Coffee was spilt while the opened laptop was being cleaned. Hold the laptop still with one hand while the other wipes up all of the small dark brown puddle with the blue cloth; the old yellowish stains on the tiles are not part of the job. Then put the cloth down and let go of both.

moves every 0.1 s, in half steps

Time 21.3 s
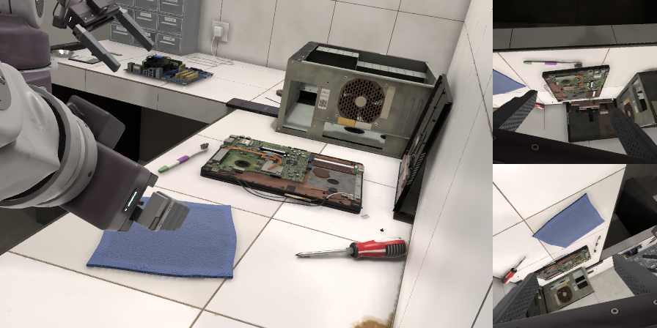C524 R479555347514554583408476531110e428475312 L447556499578559481542473587110e402468471

R500500498 L500498498
R500500498498498498500 L505500491503504504500
R498502498493494493492 L511504482507512509496
R497506496484486488500 L521510464515526516500
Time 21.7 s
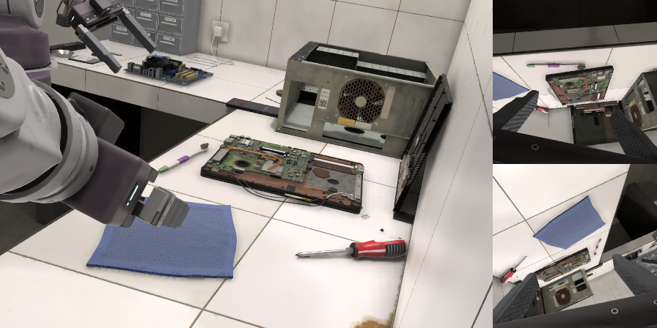C524 R479556348513556582407479530110e428474313 L448557497576562479546472584106e404467470

R495510497475478482484 L532516444522540525496
R495510497470470476500 L540518433527552530500
R495512495466466475493 L539520429531558530497
R495512493465464473500 L537520427534562525500
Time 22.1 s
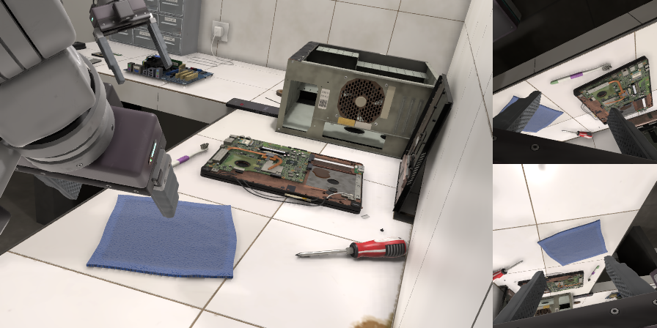C524 R478558347507573568400502509087e426470318 L457562482548582469582471550099e416460461

R493512493467464473492 L535520430534564521497
R491510495468462475500 L533518430533564517500
R493510495468460477492 L534518432532566513497
R495510495468460477500 L532520432530568509500
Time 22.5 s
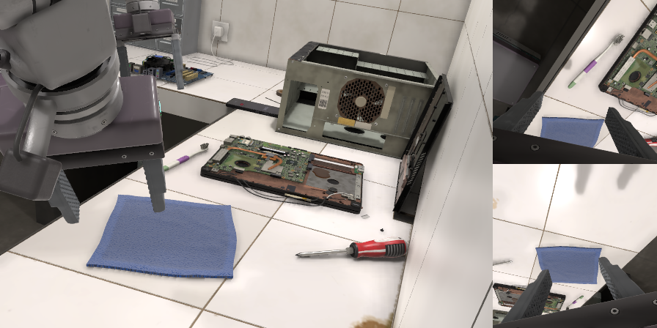C524 R477561346505586551405519477071e423466324 L464566468522594475597477497093e426456449

R495510495470460476492 L532520432529568505497
R493510495470458478500 L531522430529568502500
R493510493471458480490 L533522428526570498496
R493508495473456480500 L533522426524570496500
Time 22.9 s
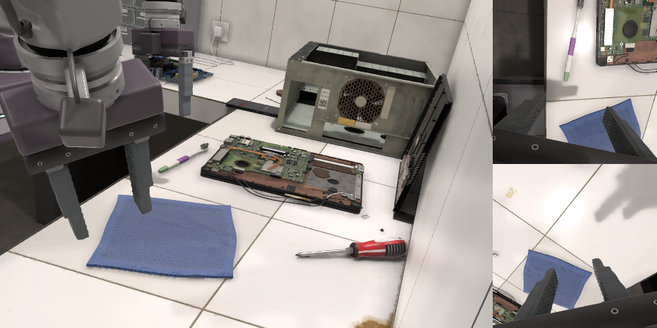C524 R476564345507594532421525444053e420463330 L472572453510599488582485445086e432454440

R493508495473456480491 L533524426523570494496
R495508495475456480500 L532526422521570493500
R495510497475454482489 L533526416519572491497
R495510497475454482500 L532530410514572488500
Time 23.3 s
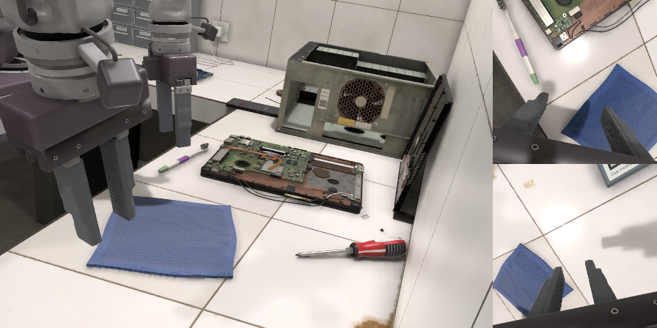C524 R475566344513598517449521417033e416460335 L480578436512599499541494409079e438455431

R495508497475454482488 L532532406512570486496
R494508499477452481500 L531534402510566484500
R494510499477452481488 L528534398506562485496
R496510499479456481500 L524534399504556485500
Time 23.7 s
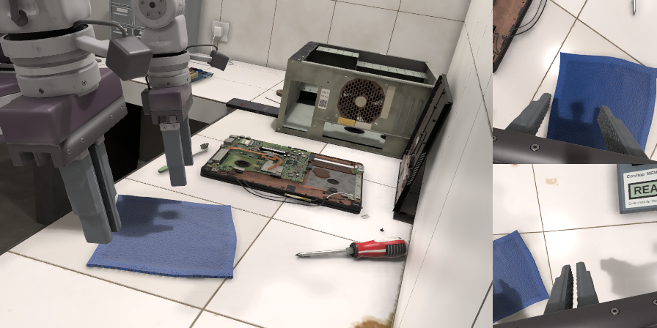C524 R474568344523597506484510402008e413458338 L486586416522598497492499400071e447459422

R494510501481458481492 L523532401501546484500
R494508501485466484500 L517524414498534486500
R494506501490478487500 L509516440496522490500
R496504501495488493500 L503510469497510494500
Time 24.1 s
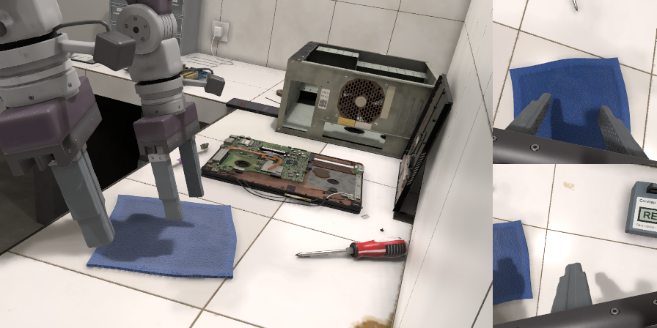C524 R473570344532595503507500400000e410457339 L490591400529595492470501405071e453464412

L500504490
hold
hold
L498498500500500500500
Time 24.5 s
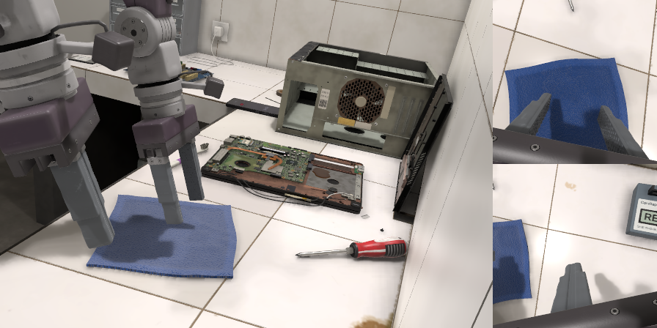C524 R473570344533594503508500400000e410457339 L490591400529595491470500405071e454465411

hold
hold
R496498501
hold
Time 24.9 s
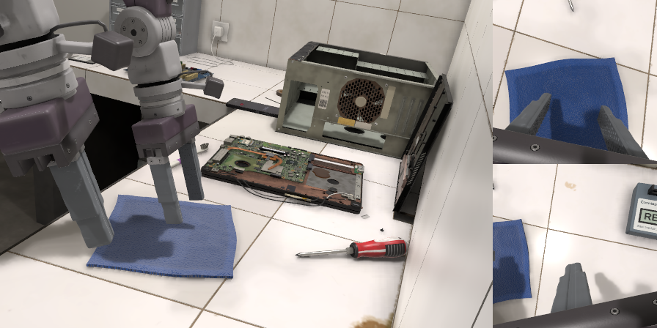C524 R473570344533594503508500400000e410457339 L490591400529595491469500405071e454465411

hold
L498500500
L498508500
L498520500
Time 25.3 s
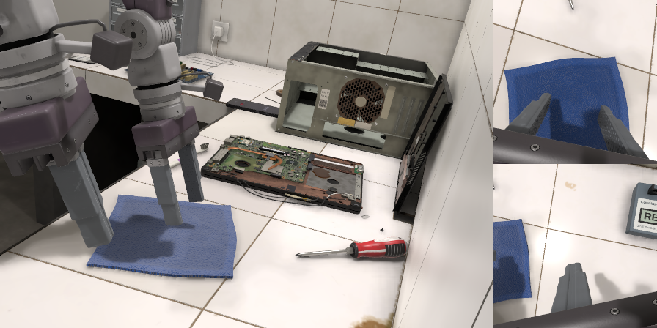C524 R473570344533594503508500400000e410457339 L490592400529595491469500405071e455465411

L500534500
L500542500
L498538500
L498530500
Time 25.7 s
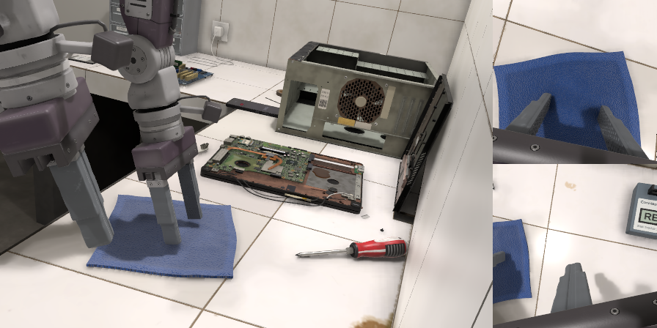C524 R473570344533594503508500400000e410457339 L490601400529595491469500405071e462472409

L498520500
L498512500
L498506500500500500497
L498506500500500500496
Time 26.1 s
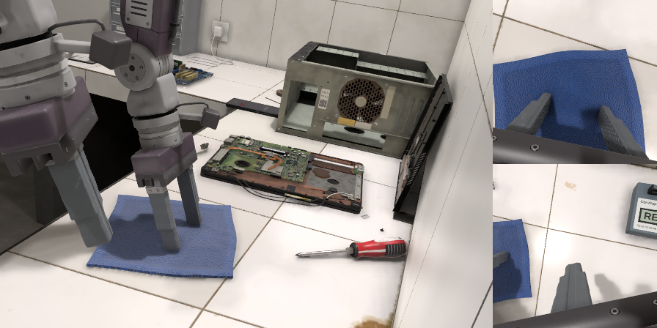C524 R473570344533594503508500400000e410457339 L490603400530595491469500405071e464475408

L498506500500500502509
hold
hold
L498504500500500500500
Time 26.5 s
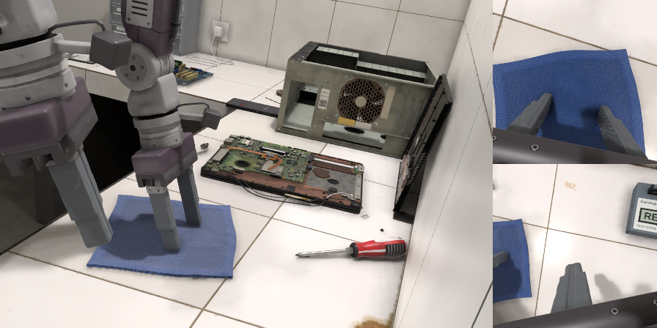C524 R473570344533594503508500400000e410457339 L490603400529595491469500405070e464475408

hold
hold
L500506500500500500490
L500506500500500500490
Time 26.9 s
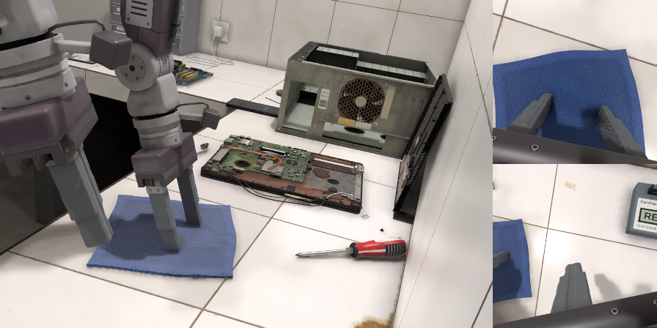C524 R473570344533594503508500400000e410457339 L490603400529595491469500405070e464475408

L502506500500500500490
hold
L502506498500500500490
L504506497500500500490
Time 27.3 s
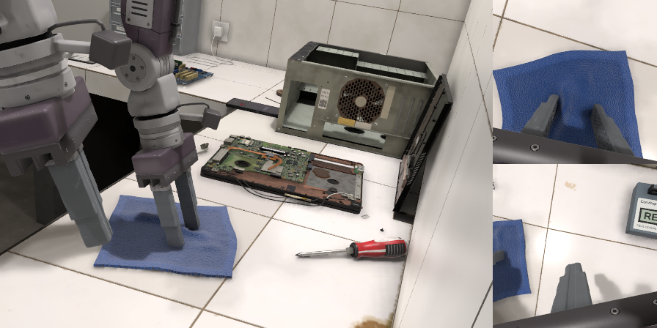C524 R473570344533594503508500400000e410457339 L490603400530595491469500405050e464475408

L504506499500500502490
L504506499500500500490
L502506500500500500490
L500506500500500500490
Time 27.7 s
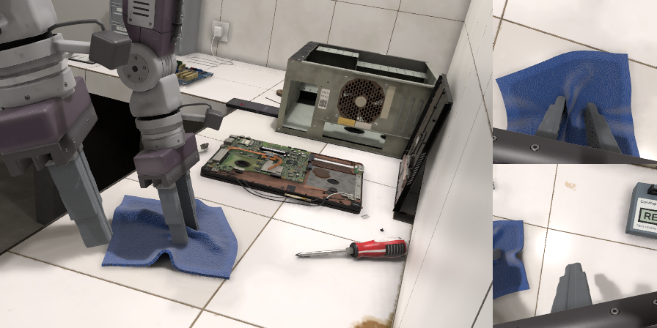C524 R473570344533594503508500400000e410457339 L491603400529595491469500405030e464475408

L500506500500500500490
L500506500500500500490
L500506500500500500490
L500506500500500500490
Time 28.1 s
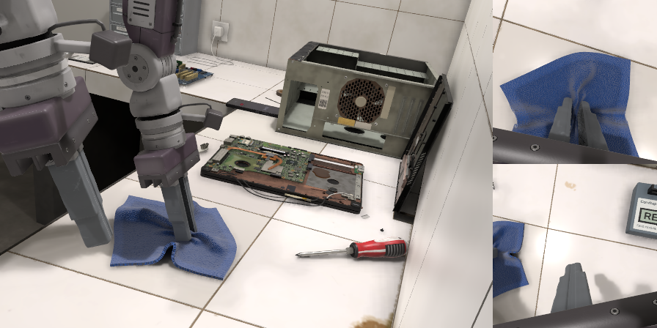C524 R473570344533594503508500400000e410457339 L491603400529595491469500405012e464475408

L498506500500500500494
L498506500500500500494
hold
L498504500500500502500
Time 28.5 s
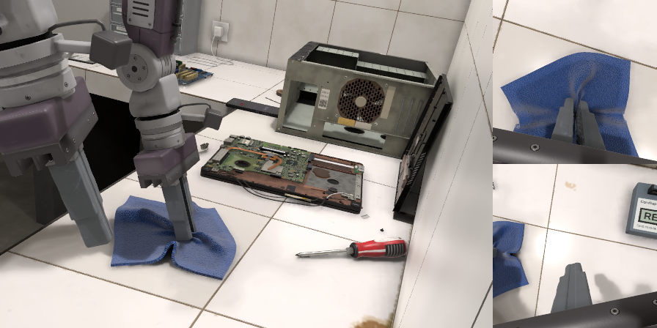C524 R473570344533594503508500400000e410457339 L491603400530595491469500405007e464475408

L501492504500498502500
R500500502 L505476507500496500500
R502500514500496498500 L512446514500494500500
R505504534500490498500 L518420522500492500500
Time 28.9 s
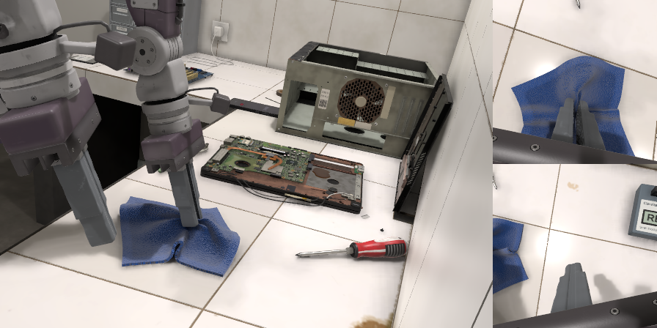C524 R474570346533594503510500400000e410457340 L493595402529595492473500404007e460470411

R512508563501482496500 L523406531500488498500
R520512588501476494500 L532406537500486498500
R524516603501472492500 L544414548500482500500
R526518611503472491500 L552426561500478498500
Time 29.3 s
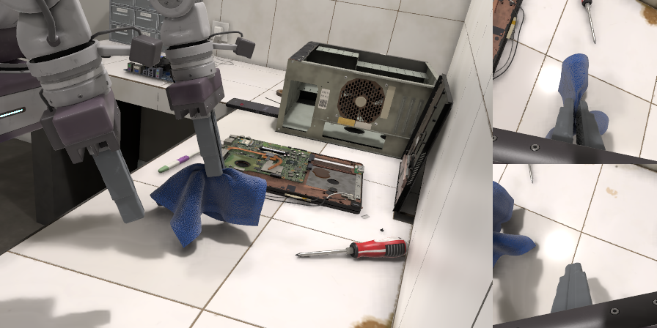C524 R478574365536593509527499404000e415460346 L501576410531595495484500401007e446459419

R526518613505472491500 L562444571501476496500
R524516614505474491500 L569458576501476494500
R524516616505476491500 L573476579501476492500
R522516616505476493500 L574488581501476492500
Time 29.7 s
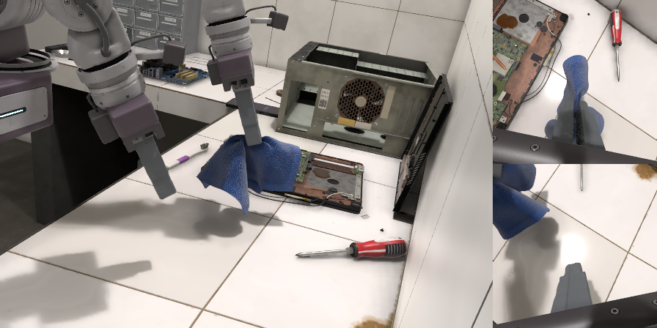C524 R484577386538591517542499409000e421466357 L514568424535594499499499400007e446458425

R520516616507478493500 L574496581501476494500
R518516615507480491500 L574498581503478493500
R516516615507480491500 L576498581503480491500
R514516615507480493500 L576498581503482491500
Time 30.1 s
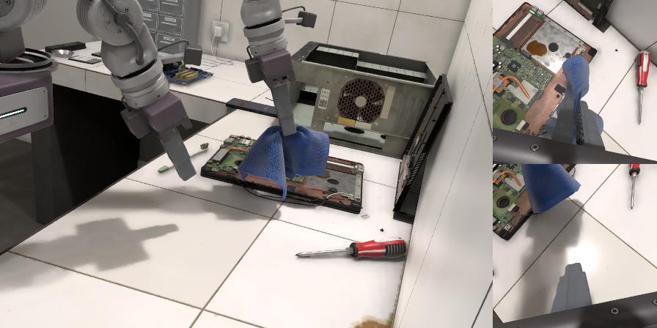C524 R489582413540588527557500418000e425475367 L532568444539592506516499401007e455464431

R512516616507482493500 L574498581503484493500
R510516614507484493500 L574498581503486493500
R508516614507484493500 L573498579503486491500
R508516614507484493500 L573500578503486491500
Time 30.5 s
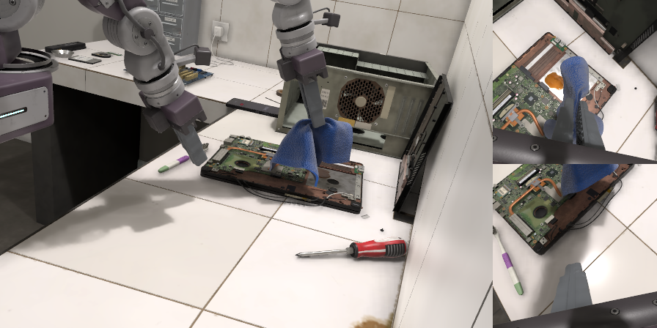C524 R492586438540585535567500426000e427486378 L548568461541590510525500403007e465474438

R507516610509486493500 L571500576503488493500
R506514600509488493500 L564498571503490493500
R502510575507490495500 L549498551503492493500
R499504547503494495500 L529498530
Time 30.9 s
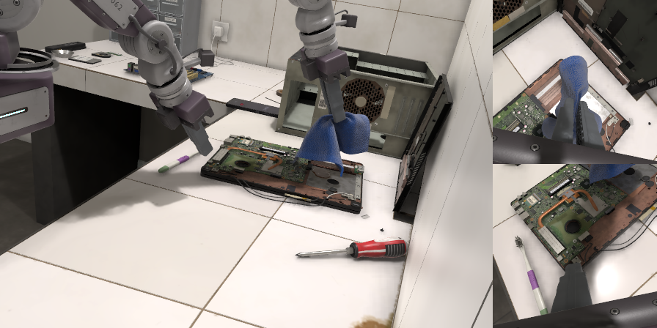C524 R493589457540582542572500431000e427500387 L560568475543589514531500405007e472487445

R499500520504496497500 L512496512
R499498504 L503496504502498498500
hold
hold
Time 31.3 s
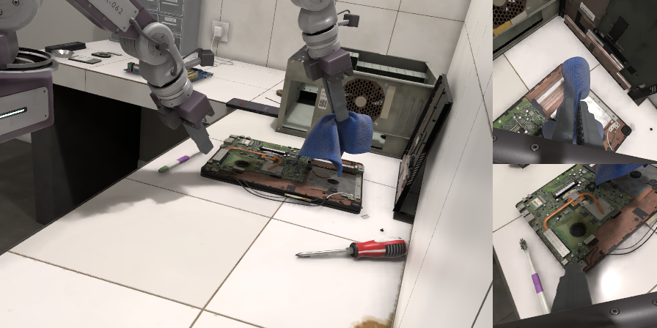C524 R493589458540581543573500432000e427503388 L562568476544589515532500405007e473490445

hold
L498498498
hold
L495496497
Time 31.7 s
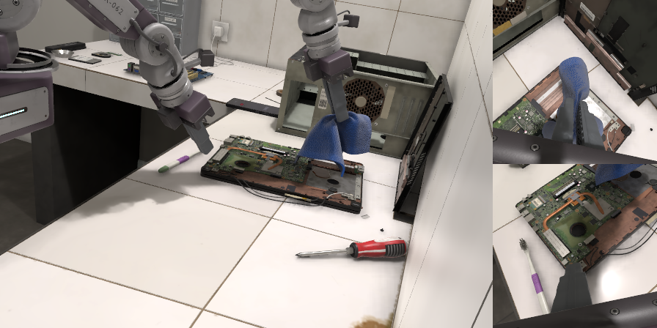C524 R493589458540581543573500432000e427503388 L562568476544589515532500405007e473490445

hold
hold
L498496498500498500500
hold
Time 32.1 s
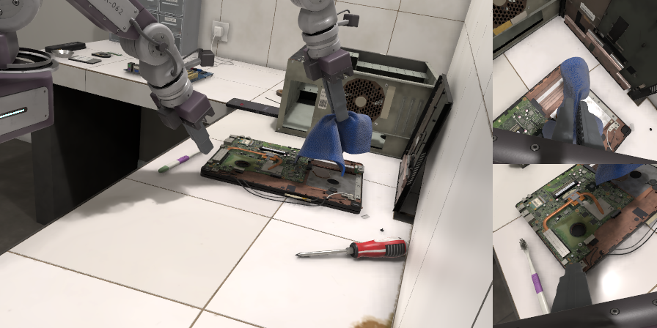C524 R493589458540581543573500432000e427503388 L562568475544589515532500405007e473489445

hold
hold
hold
hold
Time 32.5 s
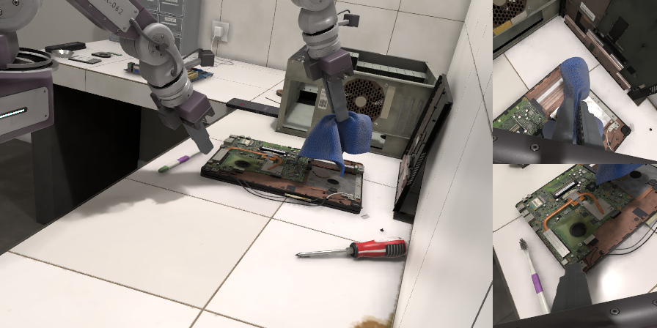C524 R493589458540581543573500432000e427503388 L562568475544589515532500405007e473489445

hold
hold
hold
hold
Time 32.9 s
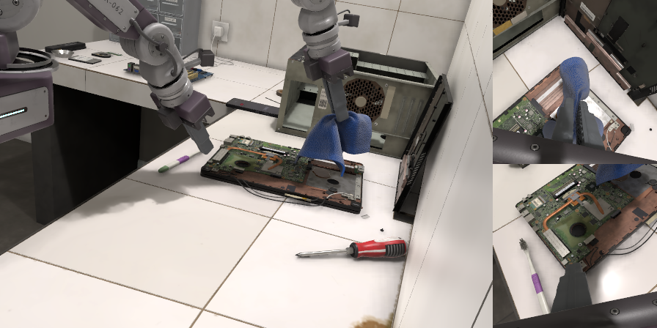C524 R493589458540581543573500432000e427503388 L562568475544589515532500405007e473489445

hold
R503510504
R508524511
R508532515
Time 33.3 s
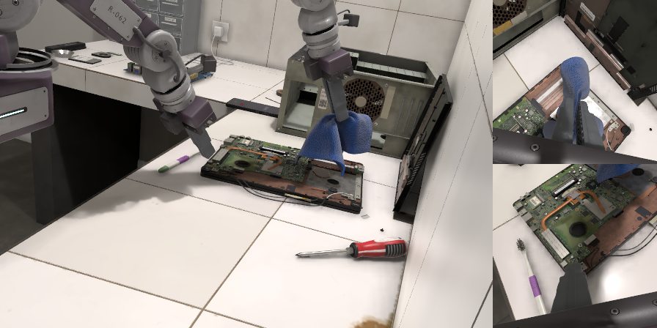C524 R495593460540581543573500432000e428507388 L562568475544589515532500405007e473489445

R508536513
R505532507
R500524502 L496500499
R498512498 L496512499
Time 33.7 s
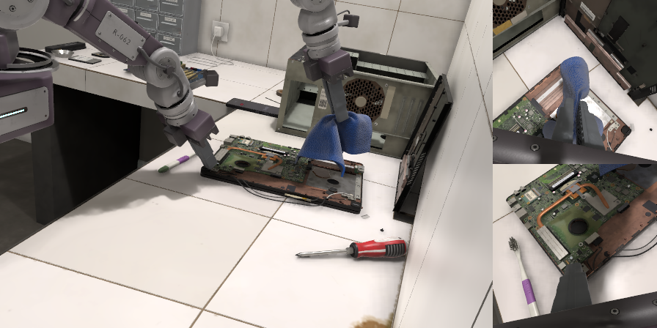C524 R496598462540581543573500432000e429516390 L561568475544588515532500405007e473489445

L498530498
L498560500
L498582500
L498588498
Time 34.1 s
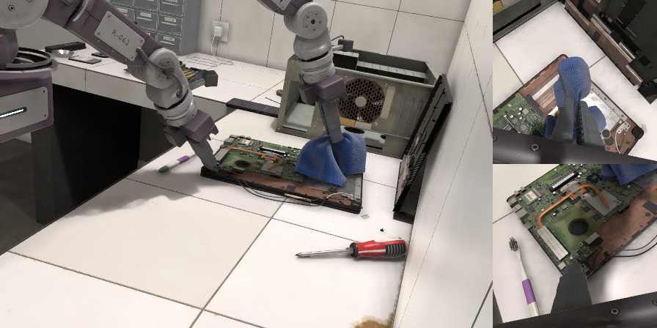C524 R496598462540581544573500432000e429516389 L561583475544589515532500405007e476495446

L498584498
L498568498
L498550502500500498500
L504530514500498498500
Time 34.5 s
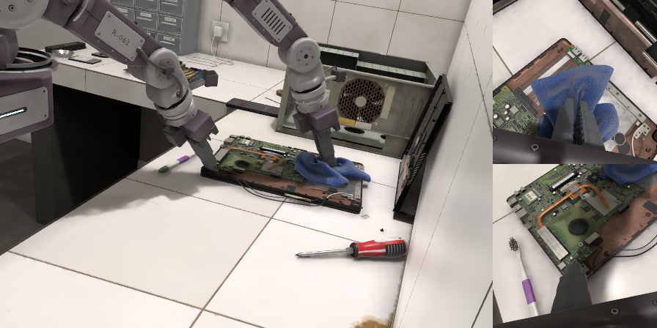C524 R496598462540581544573500432000e429516389 L561596475544589515532500405007e479504447

L504512524500496500500
L492502513
L477500494
L478500473500502500500
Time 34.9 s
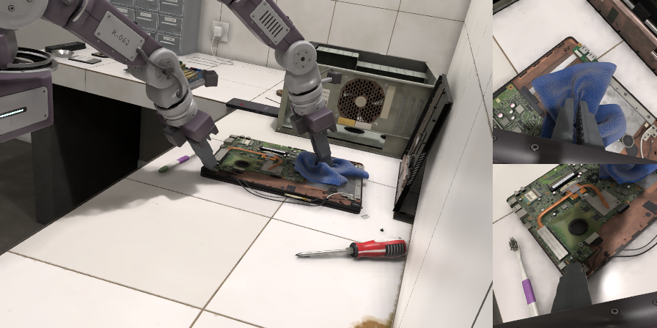C524 R496598462540580544573500432000e429516389 L560597477544588516533500406007e478505448

L488500463500506500500
L507500468500506500500
L522500482
L525500506
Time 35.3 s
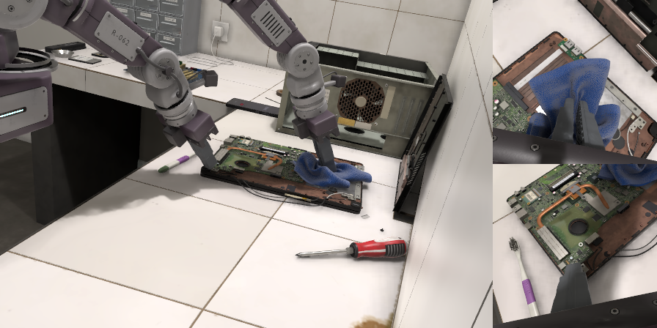C524 R496598462540580544573500432000e429516390 L562598472544588514530500405007e479504446

L519498529500496500500
L502498538500494500500
L487498534500494500500
L475498510
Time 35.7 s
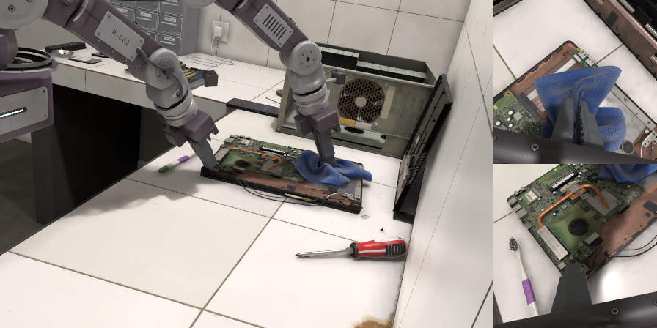C524 R496598462540580544573500432000e429516389 L562598479544589515534500406007e479508449

L473498482502500498500
L480500465502504500500
L496500460500506500500
L514500475
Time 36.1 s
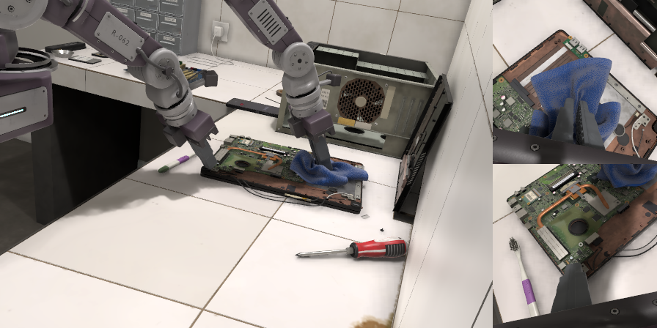C524 R496598462540580544573500432000e429517389 L559598472545588515531500405007e478502446

L525496494500502500500
L521486507
L510470511500498500500
L499442504500498500500
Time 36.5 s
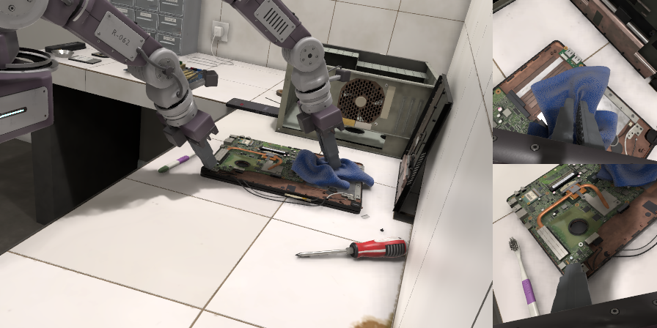C524 R496598462540581544573500432000e429516389 L563594474544588515531500405007e479505446

L489414492500500500500
L480402475500504500500
L474404462500506500500
L462426441499508504500
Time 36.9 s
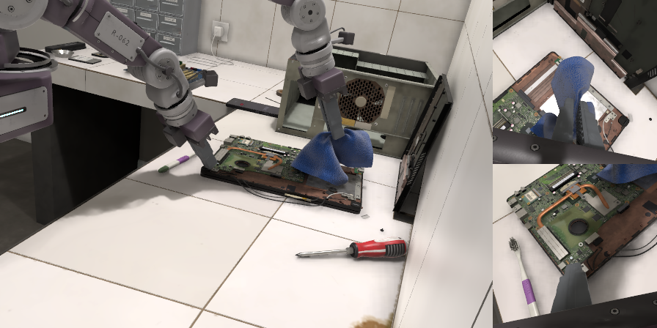C524 R496598462540580544573500432000e429517389 L560576469545588514528500404007e474489443

L451452421499512506500
L445476407499516506500
L442492402497516507500
L442502400497518509500
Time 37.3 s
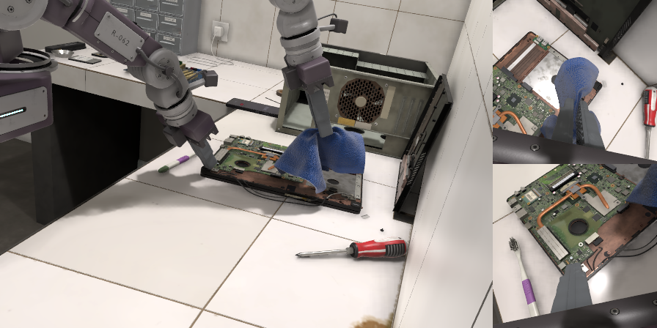C524 R496598462540580544573500432000e429517390 L547569448543590508517500402007e466475435

L442504402499520508500
L444504404499520508500
L449502411497520507500
L461502433499516504500
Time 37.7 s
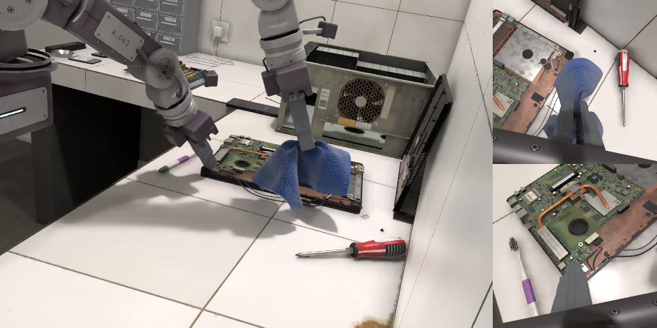C524 R496598462540580544573500432000e429517390 L537570429539592502504501400007e460468427

L475502457499510504500
L488500478
hold
hold
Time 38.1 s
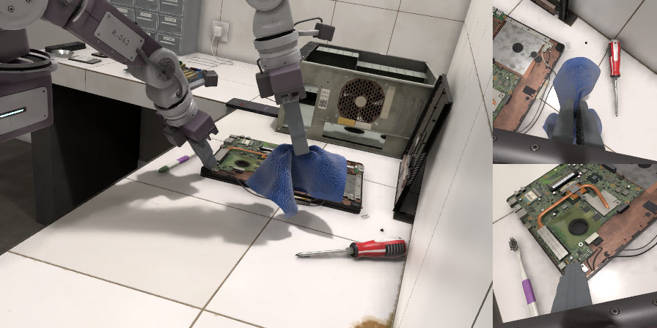C524 R496598462540580544573500432000e429517390 L535570425538592500501500400007e459467425

hold
L498498498500502500500
hold
hold
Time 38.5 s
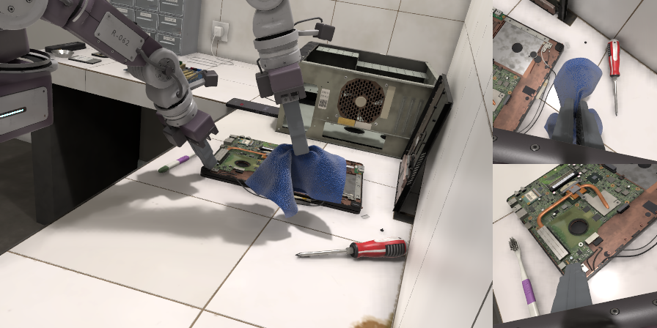C524 R496598462540580544573500432000e429517390 L535570425538592500500500400007e459467425

hold
hold
hold
hold
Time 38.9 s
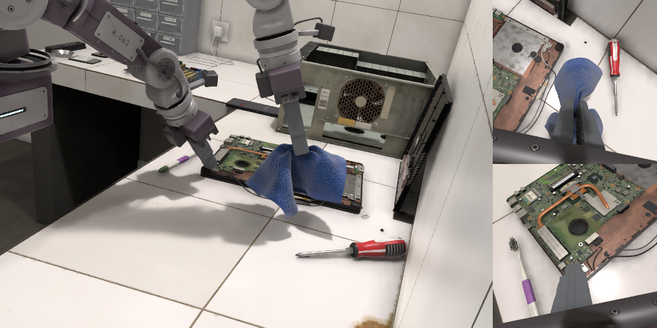C524 R496598462540580544573500432000e429517390 L535570425538592500500500400007e459467425

hold
hold
hold
L488502490500502500500
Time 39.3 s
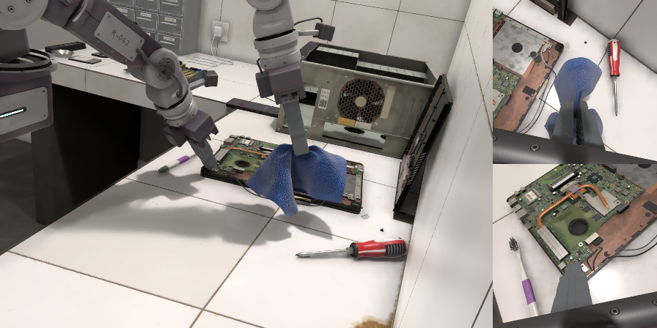C524 R496598462540580544573500432000e429517390 L534570425538592500500500400007e459467425

L474506478500506502500
L453512461500510502500
L437520447501514504500
L427530439501518504500
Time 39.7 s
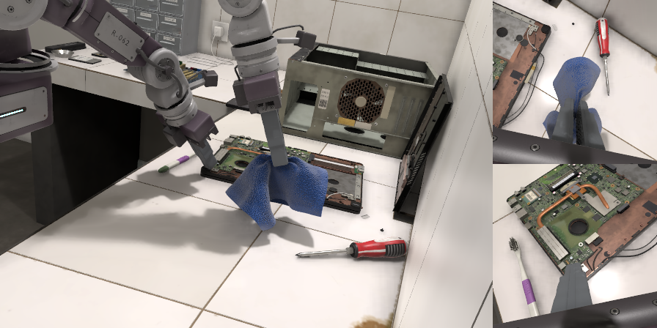C524 R496598462540580544573500432000e429517390 L524574416536593498492501400007e456465422

L427542439499520506500
L444564452499516504500
L464582467500510502500
L480578479500506500500
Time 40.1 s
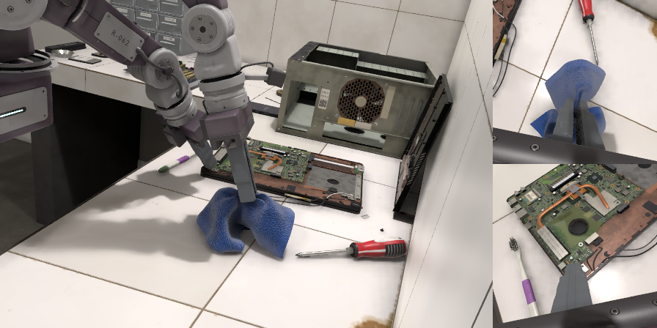C524 R496598462540580544573500432000e429517390 L514589407534594494482500402007e459468417

L490564485500502500500
L494544491
L497530494
L497514496
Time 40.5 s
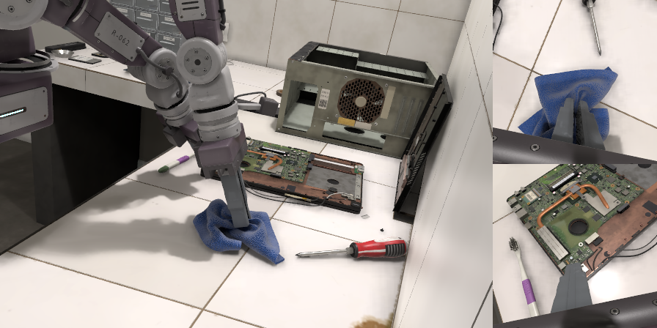C524 R496598462540580544573500432000e429517390 L513598406534594494482500402007e466475415

hold
L498498498
hold
hold
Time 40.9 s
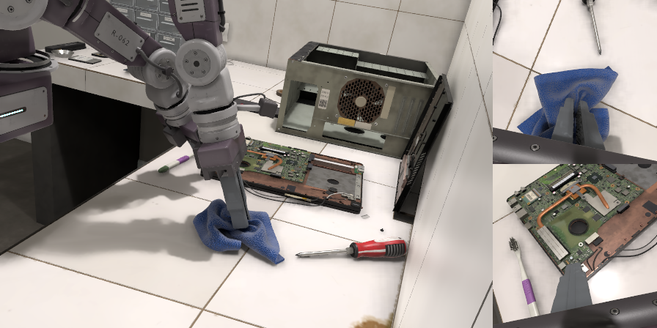C524 R496598462540580544573500432000e429517390 L513598406534594494482500402007e466475415

L500498498500500500530
L500496498500500500540
L498494498500502500540
L498490500500502500540
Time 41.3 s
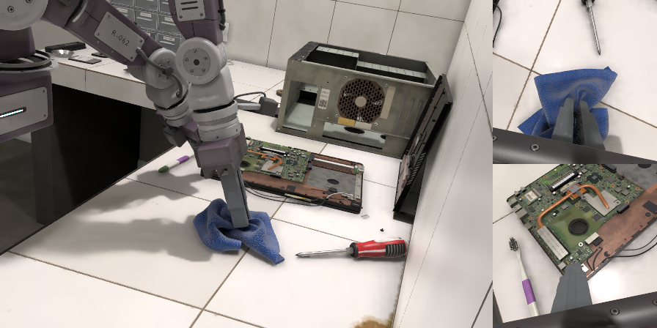C524 R496598462540580544573500432000e429517390 L513598406534594494482500402007e466475415

L502482502500500500540
R495504497498500500510 L504472501500498500540
R495492495500500500508 L511450504500498500540
R496474488500502500527 L517430507500496500540
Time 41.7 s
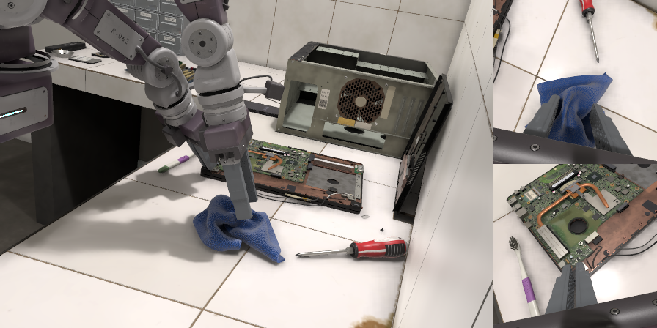C524 R496598461540581543573500432006e429516389 L515589407534594494483500401052e462471416

R496442476504502497500 L522414511500496498540
R493422459505504495540 L520408513502496498538
R491422441503506495540 L518410511502496498500
R491434433502508498540 L518420509500496498504
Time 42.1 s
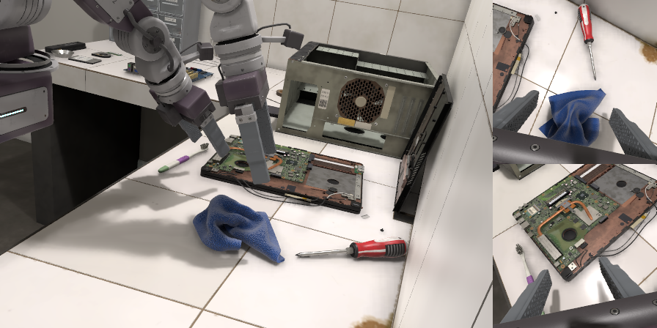C524 R494583452544578544571500429085e427496385 L519570410536593495486500401110e452462419

R495454444500506500538 L515442506500496500500
R496474462500504500500 L509466505
R497488480 L504484501
R499496492 L500494500
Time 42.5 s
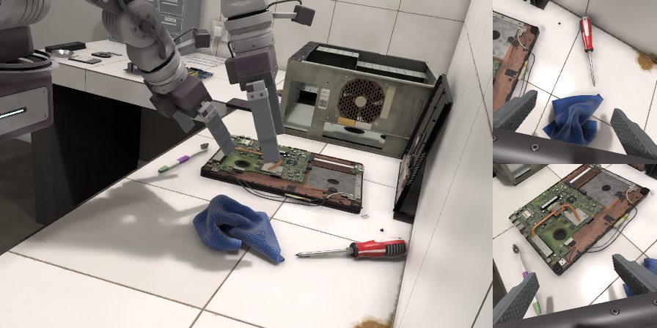C524 R494578445546578544569500427110e426487380 L521564411535594496487500401110e448460420

hold
hold
hold
hold
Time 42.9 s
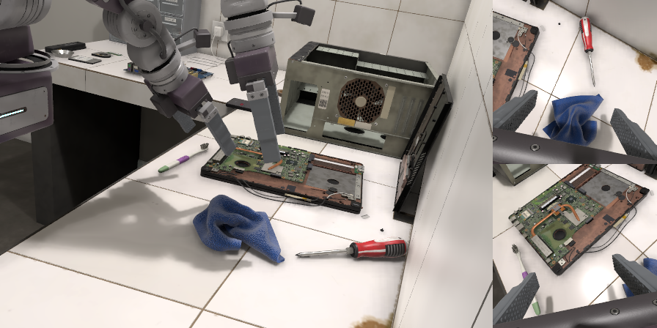C524 R494578445546578543569500427110e426487380 L521564411535594496487500401110e448460420

hold
hold
hold
hold
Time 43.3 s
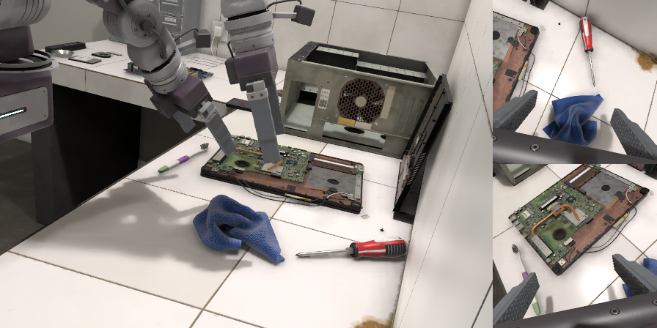C524 R494578445546578543569500427110e426487380 L521564411535593496487500401110e448460420

hold
hold
hold
hold
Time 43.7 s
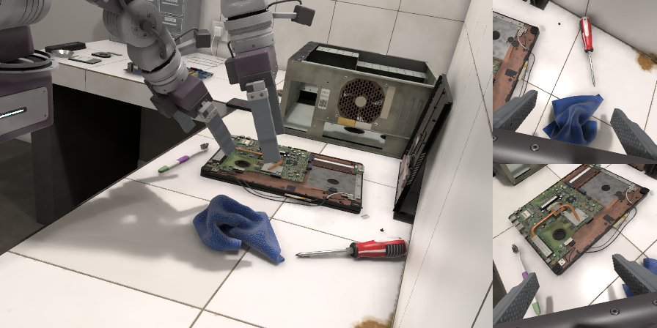C524 R494578445546578543569500427110e426487380 L521564411535593496487500401110e448460420

hold
hold
hold
hold
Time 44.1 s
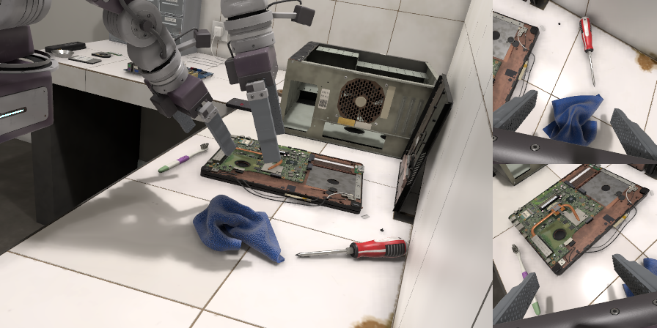C524 R494578445546578543569500427110e426487380 L521564411535593496487500401110e448460420

done
